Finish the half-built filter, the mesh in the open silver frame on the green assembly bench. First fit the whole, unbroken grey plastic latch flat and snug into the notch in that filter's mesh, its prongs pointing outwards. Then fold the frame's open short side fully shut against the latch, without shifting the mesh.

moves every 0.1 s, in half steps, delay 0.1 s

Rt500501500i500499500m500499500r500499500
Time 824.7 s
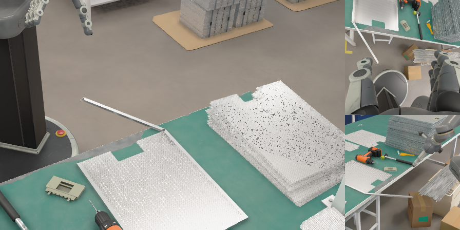C539 R430691589502576435418464455152t500408676i530590678m500590678r470590678e356571633

R501506488503498500500t500509500i500491500m500491500r500491500
R503514470506496499500t500512500i500488500m500488500r500488500
R506524452510492500500t500511499i500489499m500489499r500489499
R506530438512488501500t500508499i500490499m500490499r500490499
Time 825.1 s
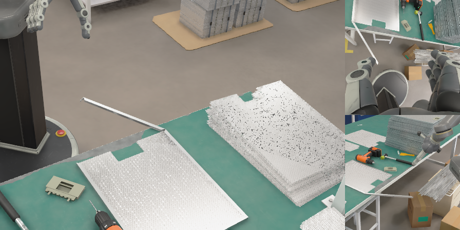C539 R431693585503578437419465453139t500417677i530580679m500580679r470580679e356572632

R507532430513488500500t500507500i500489500m500489500r500489500
R508532429514488498500t500506500i500488500m500488500r500488500
R508534429513488500500t500507500i500488500m500488500r500488500
R508534429513488500500t500507499i500488500m500488500r500488500
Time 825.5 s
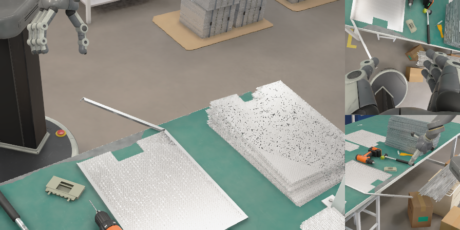C539 R433700570508584446424470442117t500425676i530566678m500566678r470566678e360572628

R511534428514488501500t500508499i500488500m500488500r500488500
R509532427514488501500t500509499i500488500m500488500r500488500
R509532427512488501500t500510500i500488500m500488500r500488500
R508532429512488501500t500510500i500488500m500488500r500488500
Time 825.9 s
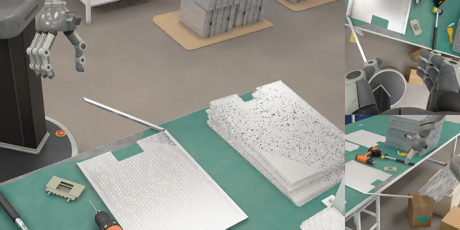C539 R435708554511589457430476433094t500434676i530552678m500552678r470552678e367574617

R508534429513488502500t500511500i500488500m500488500r500488500
R509534427513488502500t500511500i500488500m500488500r500488500
R509534427513488502500t500511500i500495500m500495500r500495500
R508534429513488502500t500512500i500496500m500496500r500496500
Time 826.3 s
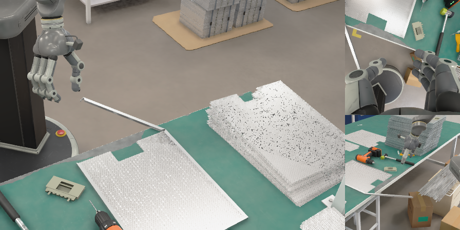C539 R438716538512594467437482424068t500446676i530538678m500538678r470538678e373578602

R510534430513488502500t500512500i500498500m500498500r500498500
R510534430512488504500t500512500
R510534430512488504500t500503500i500497500m500497500r500497500
R510534430512488504500t500510498i500493499m500493499r500493499
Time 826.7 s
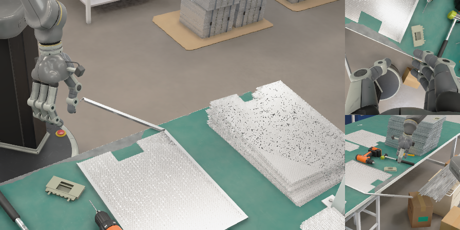C539 R440724523512597478445488417053t500459676i530535678m500535678r470535678e375587583

R508534429511488506500t500503500i500499500m500499500r500499500
R511534428511488506500t500511498i500496499m500496499r500496499
R510534430511488506500t500500501i500503500m500503500r500503500
R508536429511490506500
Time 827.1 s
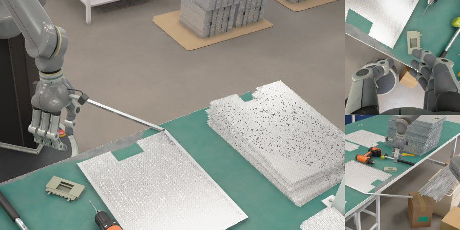C539 R442732507509599489454494412042t500466675i530531678m500531678r470531678e376600566

R509540434511490506500
R508546442508488506500
R510552450506490505500
R507558458506492505500
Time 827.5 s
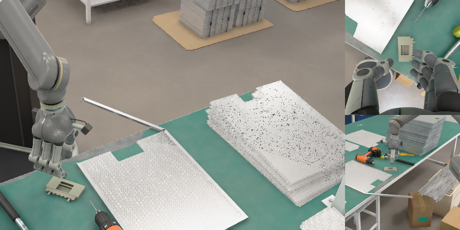C539 R444742493504600498462500408047t500464676i530534678m500534678r470534678e379617553

R504556468506492505500e515572469
R504546478505494504500
R501528488
hold
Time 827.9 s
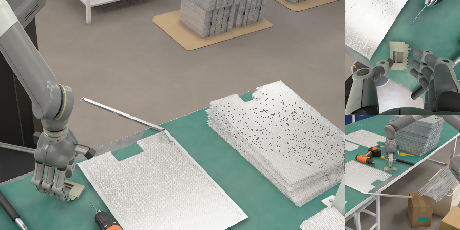C539 R445753487501600503466503406047t500464676i530534678m500534678r470534678e384633546

hold
hold
hold
R500504503
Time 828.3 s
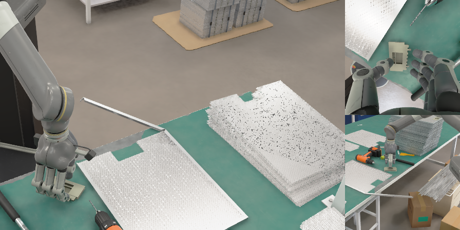C539 R445753487501600503466503406047t500464676i530534678m500534678r470534678e384634546

R501506506
R501510506
R501512506
R500510503
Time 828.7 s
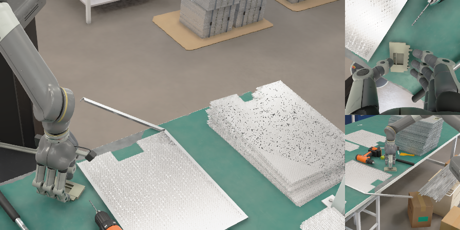C539 R445755488501600503466503406047t500464676i530534678m500534678r470534678e384635546

hold
hold
hold
R500502500
R500506500
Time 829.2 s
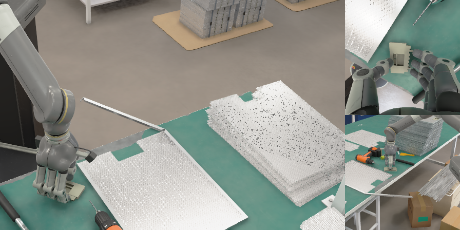C539 R445756488501600503466503406047t500464676i530534678m500534678r470534678e385635545

R500510500
R500510500
R499510502
R499508502
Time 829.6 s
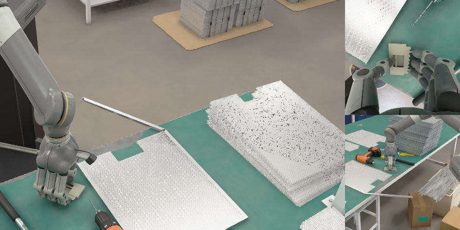C539 R445758488501600503466503406047t500464676i530534678m500534678r470534678e385636545

R500500500t500499500
hold
hold
R499500502t500499500
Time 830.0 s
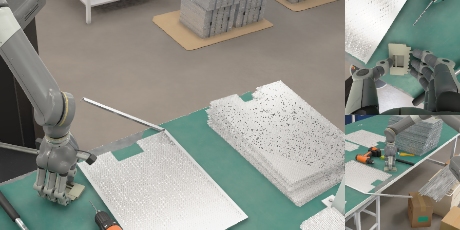C539 R445758488501600503466503406047t500464676i530534678m500534678r470534678e385637545

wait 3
R498500499t500504500i500496500m500496500r500496500
R497502498
Rt500505500
R500500497t500505500i500496500m500496500r500496500
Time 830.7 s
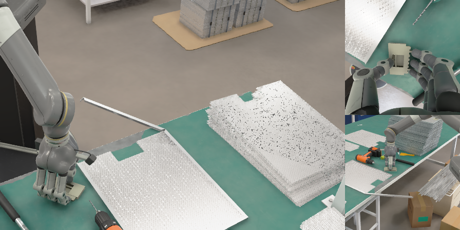C539 R445758487501600503466503406042t500466676i530531678m500531678r470531678e385637545

R500502497i500496500m500496500r500496500
R500502497t500499500
R498500499i500496500m500496500r500496500
Ri500496500m500496500r500496500
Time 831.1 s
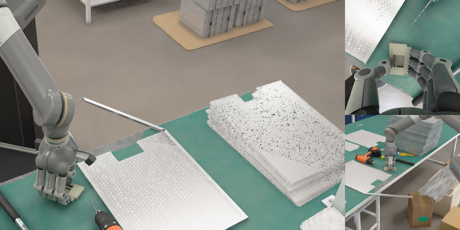C539 R445758487501600503466503406036t500468676i530528678m500527678r470527678e385637545

Ri500496500r500496500
Ri500495500m500496500r500496500
Ri500495500m500496501r500495500
Ri500494500r500495500
Ri500494499m500496500r500494499
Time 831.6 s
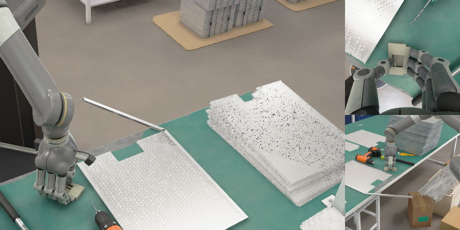C539 R445758487501600503466503406033t500465676i530525679m500522678r470524679e385637545

Ri500493499m500494500r500494499
Rt500501500i500493499r500494499
Rt500501500m500494500r500494500
Ri500493499m500494499r500494499
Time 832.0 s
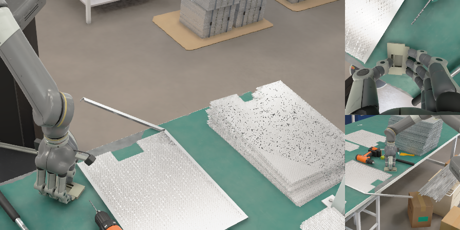C539 R445758487501600503466503406032t500463676i530521679m500518679r470520679e385637545

Rt500501499i500492499m500493499r500493499
R500502500i500492499m500493499r500493499
Rt500502499i500492499r500493499
Rt500501500i500492499m500494500r500493499
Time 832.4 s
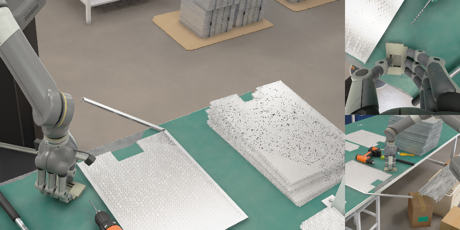C539 R445758487501600502466503406031t500460676i530517679m500514679r470516679e385637545

Ri500491499m500494500r500493499
R500500503t500501500i500491499m500493500r500492499
R500492503t500504499i500496498m500498499r500497498
R502478507500504500500t500508498i500495497m500498498r500496497
R510456517500512500500t500512497i500495496m500497497r500496497
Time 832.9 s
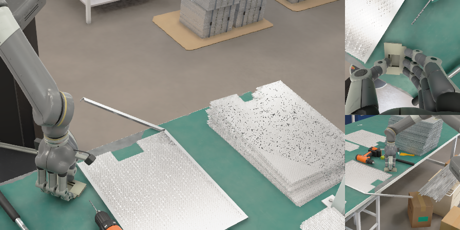C539 R445757487501600502466503406031t500456677i530512680m500510679r470512679e385636545

R516446532500524500500i500494497
R520464540499536502500t500511498
R521488543500544503500m500496499
R523500542502546501500
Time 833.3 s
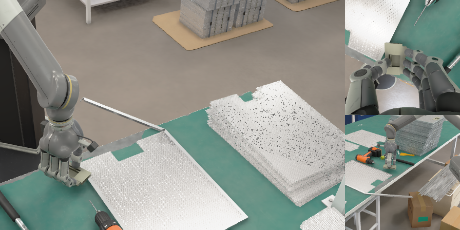C539 R448748493502600501449502414031t500457676i530513679m500511678r470512679e386627550

R522500541500548500500
R521500543500550500500
R522500544500548500500
R521502543500548500500
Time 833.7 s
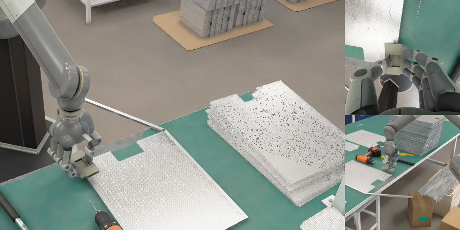C539 R453749503502600501421502438031t500457676i530513679m500511678r470512679e391622555

R522500541500548500500e521484523
R521500543500548500500e522486524
R521500543500548500500e525486526
R521500543499548502500e529488529
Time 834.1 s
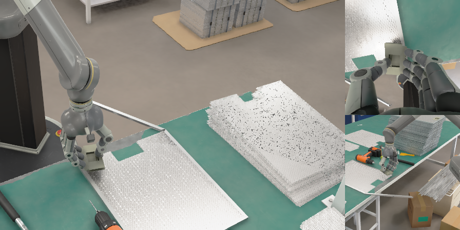C539 R458749512502600501404502472031t500457676i530513679m500511678r470512679e396618561

R522502544500548503500
R523502542502548501500
R522500541500550500500
R521500543500550500500
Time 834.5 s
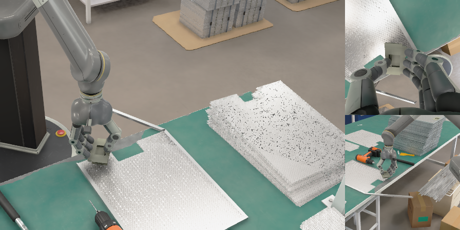C539 R463749522501600500400501509031t500457676i530513679m500511678r470512679e402616567

R522500544500548500500
R522502541500548500500
R521502543502548501500e539494549
R521502543502548501500e548494563
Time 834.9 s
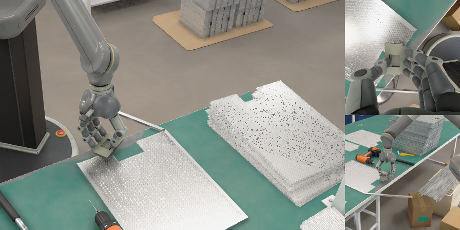C539 R468750531501600500411501546031t500457676i530513679m500511678r470512679e409614575

R524502545499546502500e548498563
R524510545499542502500e552506568
R521516545500536500500e558516580
R520518540500526500500e549520571
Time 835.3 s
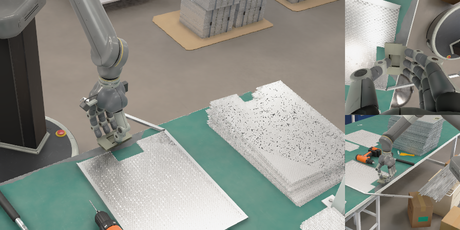C539 R472751541500600500433500574031t500457676i530513679m500511678r470512679e419613589

R517516530500516500500e536520549
R508510513e519512524
R502504504
hold
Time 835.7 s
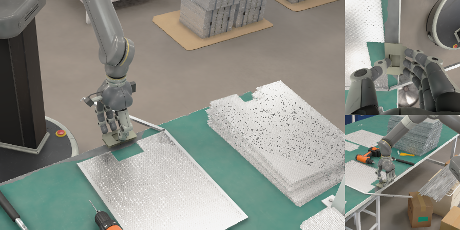C539 R476754547500600500444500583031t500457676i530513679m500511678r470512679e428617601

hold
hold
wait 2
R494506501500496500500
R490512503500494500500e503504502
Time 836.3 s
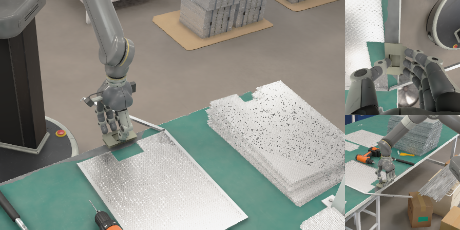C539 R476754548500600500444500583031t500457676i530513679m500511678r470512679e428617601

R492514501500496500500e510510507
R498512499e510512507
R501508496e510510507
R502504497e508508509
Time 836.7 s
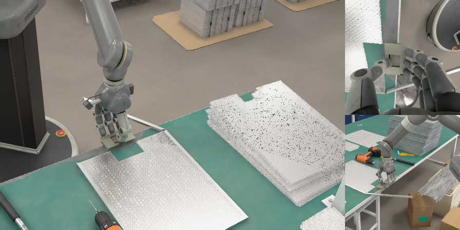C539 R475757548500600500442500581031t500457676i530513679m500511678r470512679e429619602

R502502497e507508508
R504502495e507508508
R505500494e508510506
R506500492e508510503
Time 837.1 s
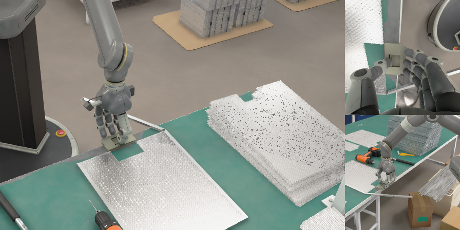C539 R475758547500600500442500581030t500458676i530513679m500511678r470512679e431621604

R506500492e506510505
R503500492e506510505
hold
hold
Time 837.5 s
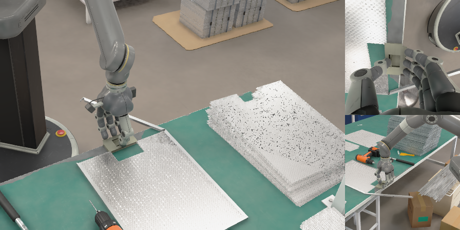C539 R476758545500600500442500581030t500458676i530513679m500511678r470513679e432623605

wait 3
R502500494
R506500489e507512500
R508500486e511516506
R511500486e509516502
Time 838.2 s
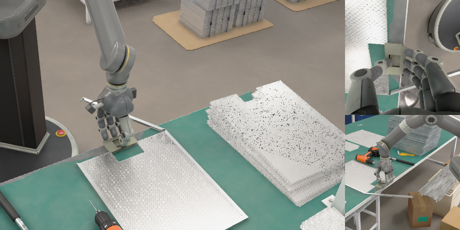C539 R477758544500600500442500581030t500458676i530513679m500511678r470513679e433624605

R510500487e505514496
R508500489
hold
hold
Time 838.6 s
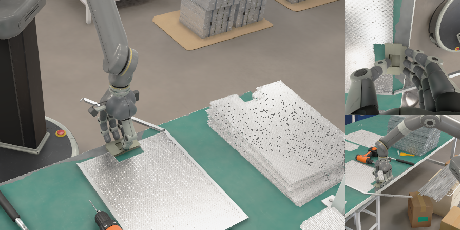C539 R479758541500600500442500581030t500458676i530513679m500511678r470513679e435628605

R500500500
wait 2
Rt500509499i500500499m500502500r500501499
Rt500507499i500510499m500512500r500511499
Rt500505500i500518499m500519500r500518499
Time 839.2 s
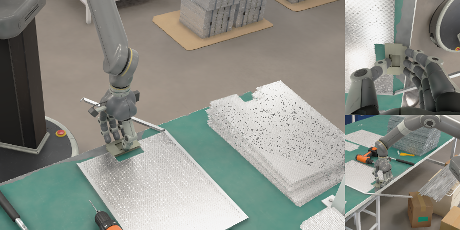C539 R479758541500600500442500581031t500459676i530515679m500513678r470515679e435628605

Rt500504500i500514499m500520500
Ri500514499m500514500r500516499
Rt500502500i500507500r500509500
Rr500504500
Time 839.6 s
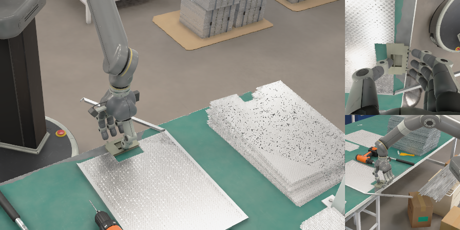C539 R479758541500600500442500581047t500462676i530533678m500533678r470534678e435628605

R500500500t500502500
R501500498
R504498495
R503498492
R506500492498500499500
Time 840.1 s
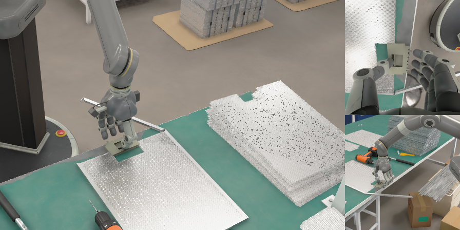C539 R480758540500600500442500581047t500464676i530535678m500535678r470535678e435628604

R514498495494504495500t500499500
R520496500489506492500
R520494500487504490500
R519494494489502492500
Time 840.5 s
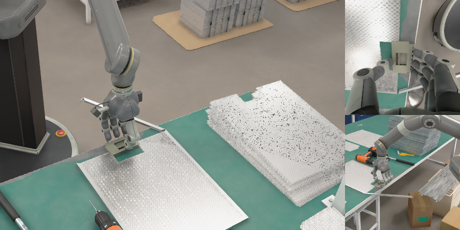C539 R483757539503600496444505583048t500464676i530535678m500535678r470535678e435628606

R518498486494500495500
R518500479
R515500476
R513500480
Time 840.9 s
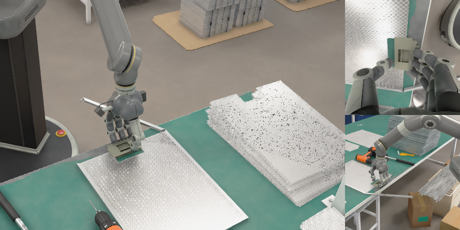C539 R487757536507599490445512582048t500464676i530535678m500535678r470535678e436629607

R511498481
R509500484
R504500491
R504498495
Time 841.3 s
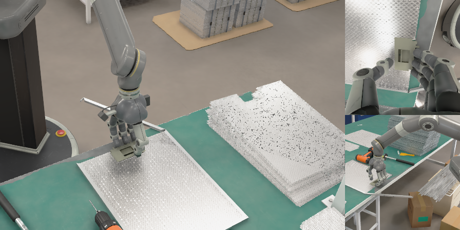C539 R490757532507599490445512582048t500463676i530535678m500535678r470535678e437632604

hold
R500500500
hold
hold
hold
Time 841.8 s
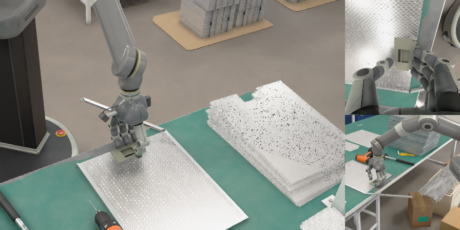C539 R490757531507599490445512582048t500463676i530535678m500535678r470535678e437632604

R498490503
R497478508
R503458527500496500500
R506446549503494500500
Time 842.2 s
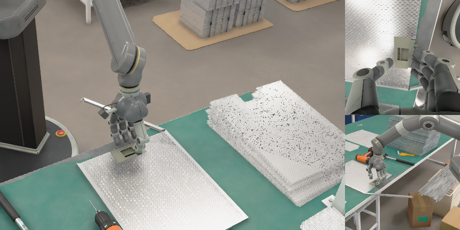C539 R490753533507599490444512582048t500463676i530535678m500535678r470535678e436630605

R509458569507490500500
R511484583510486500500
R512502588510486500500
R511508593513484500500
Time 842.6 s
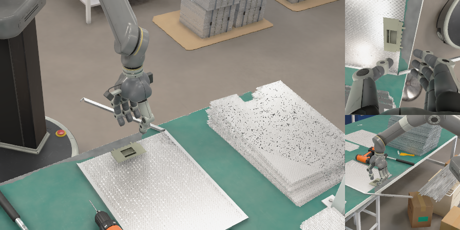C539 R492747549509600496437508577048t500463676i530535678m500535678r470535678e433621612

R511510593513484500500
R510512587512484501500
R509508572509486502500
R506504552507492500500
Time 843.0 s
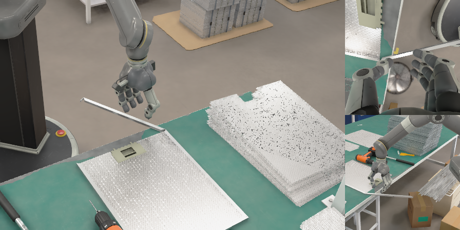C539 R494749569508600505428502570048t500463676i530535678m500535678r470535678e432618617

R503502527
hold
R500500500500498500500
hold
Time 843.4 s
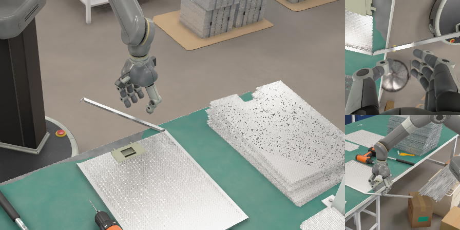C539 R495749575508599508427501568048t500463676i530535678m500535678r470535678e432617619

Rt500499500
Rt500487502i500513502m500513502r500512502
Rt500459501i500537501m500540501r500536501
Rt500433490i500567490m500557495r500566491
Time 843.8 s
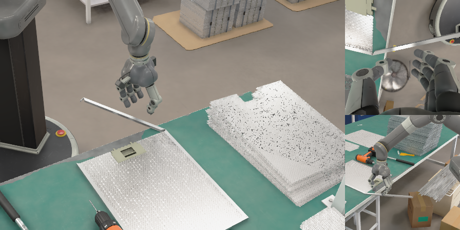C539 R495749574508599508426501567061t500457677i530542680m500542679r470542679e432617619

Rt500434481i500561486m500560486r500559488
Rt500451478i500539486m500539486r500546482
Ri500524486m500529484r500525486
Rt500487491m500516490
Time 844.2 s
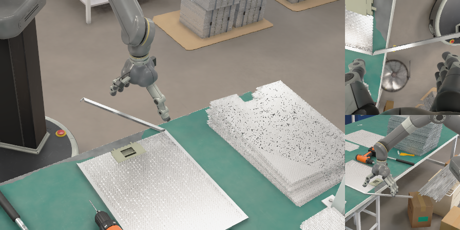C539 R495749574508599508426501567152t500389662i530607668m500606668r470609666e432617619

hold
hold
hold
R498518499500502500500
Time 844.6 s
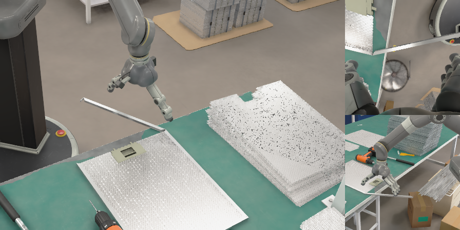C539 R495749574508599508426501567152t500381656i530617661m500618660r470618660e432617619

R498538499
R501548498
R500548500
R497540500
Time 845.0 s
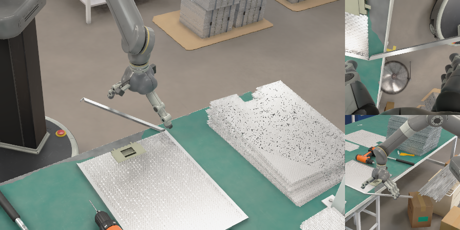C539 R495758574508599508427500568152t500380656i530617661m500619660r470618660e434622618

R498528499
R497516498502498501500
R495510496502494504500
R493504492500490503500
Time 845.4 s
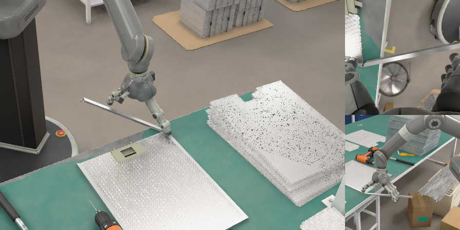C539 R495763574507599508426500567152t500380655i530617661m500619660r470618660e436626616

R490504490502486501500
R488504483500480503500
R484504478499474504500t500501501
R482504474499470504500t500502501i500501499
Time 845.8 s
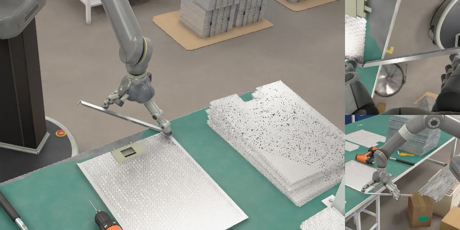C539 R492763571506600508418500557152t500379655i530618661m500619660r470618660e436626614

R481504471499468504500i500502499
R484504471499470504500
R486504472499470504500
R487504470498468503500
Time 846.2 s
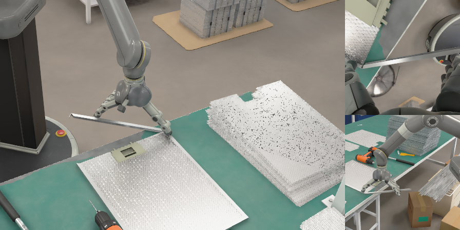C539 R489763565503600507407500537152t500380655i530619660m500619660r470618660e435626609

R488504469498468503500
R490502470498470503500
R491504468498470503500t500503502
R494504468498468503500
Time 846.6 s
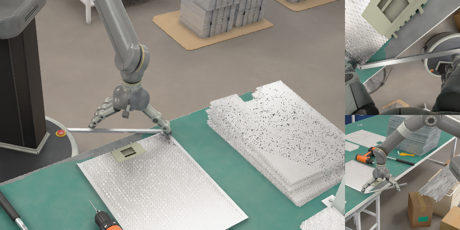C539 R487764558501600505401501515152t500380655i530620659m500619660r470618660e434626604

R495502466496468502500t500503503i500499501
R498504466496468502500
R501504466496468502500
R502504467496468502500i500499500
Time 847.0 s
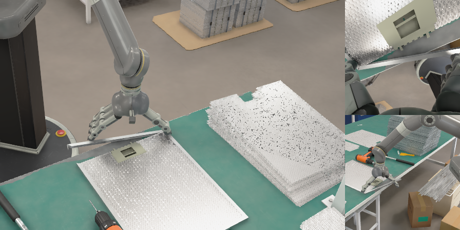C539 R487764551501600502400501490152t500380655i530619660m500619660r470618660e433628599

R504504468498470503500
R503504472498474503500
R503504480499482502500t500503503
R502504487500488503500
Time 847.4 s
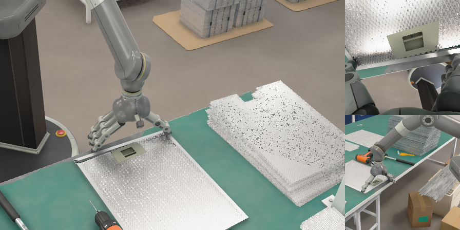C539 R488764545501600500405501470152t500380655i530617661m500619660r470618660e432630595

R502504491499490504500
Ri500501499
R498504496
Rt500503502i500502499
hold
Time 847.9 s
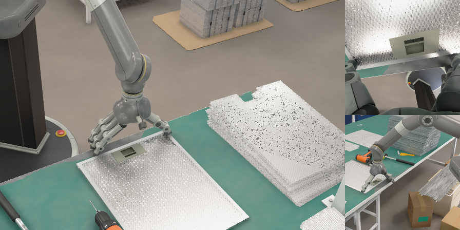C539 R489764543501600501406501466152t500380656i530617661m500619660r470618660e432631593

Ri500502499
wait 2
R496504502500502503500i500499500
R495500506502506501500
R494492508500508500500
R495482506500508500500i500501500
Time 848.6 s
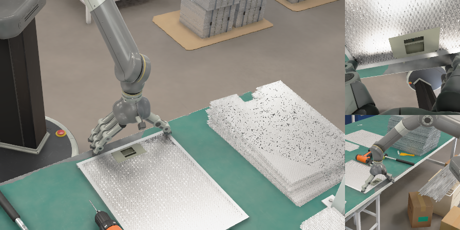C539 R489764544502600502405502468152t500380656i530618660m500619660r470618660e431630593

R497468508t500501500
R494456511t500499499
R485446524t500498498
R475442537
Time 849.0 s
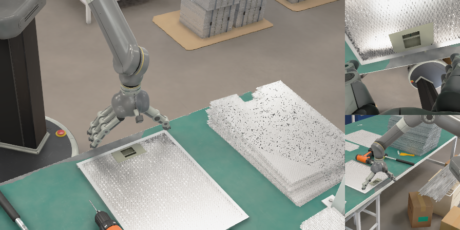C539 R487757545502600501404502471152t500383657i530619660m500619660r470618660e429624595

R469440545t500498499
R467442548500502503500
R467442548
R470446547502500501500
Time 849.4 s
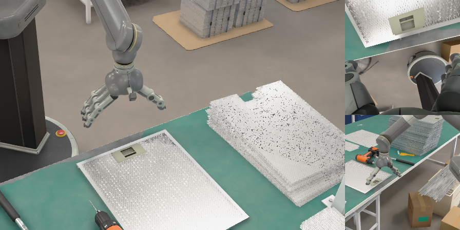C539 R481744555502600501404502472152t500380656i530619660m500619660r470618660e423610603

R474456538
R481468526
R490484513
hold
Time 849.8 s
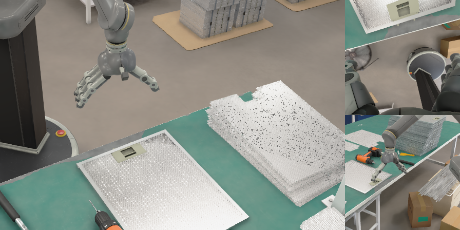C539 R476734563502600501404503472152t500380656i530619660m500619660r470618660e416600609

R500500500
hold
hold
hold
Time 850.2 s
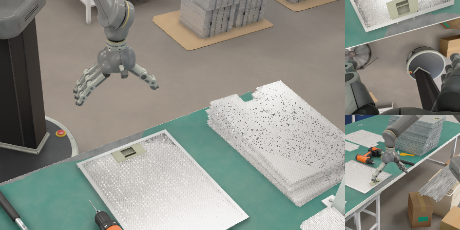C539 R475733564502600502404502472152t500380656i530619660m500619660r470618660e416600610

hold
hold
hold
hold
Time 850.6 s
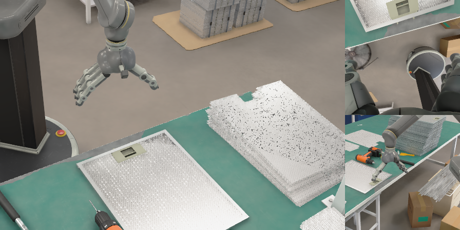C539 R475734564502600502404502472152t500380656i530619660m500619660r470618660e416600610

hold
hold
hold
hold
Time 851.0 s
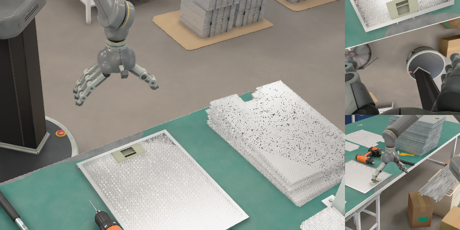C539 R475734564502600502404502472152t500380656i530619660m500619660r470618660e416600610

done
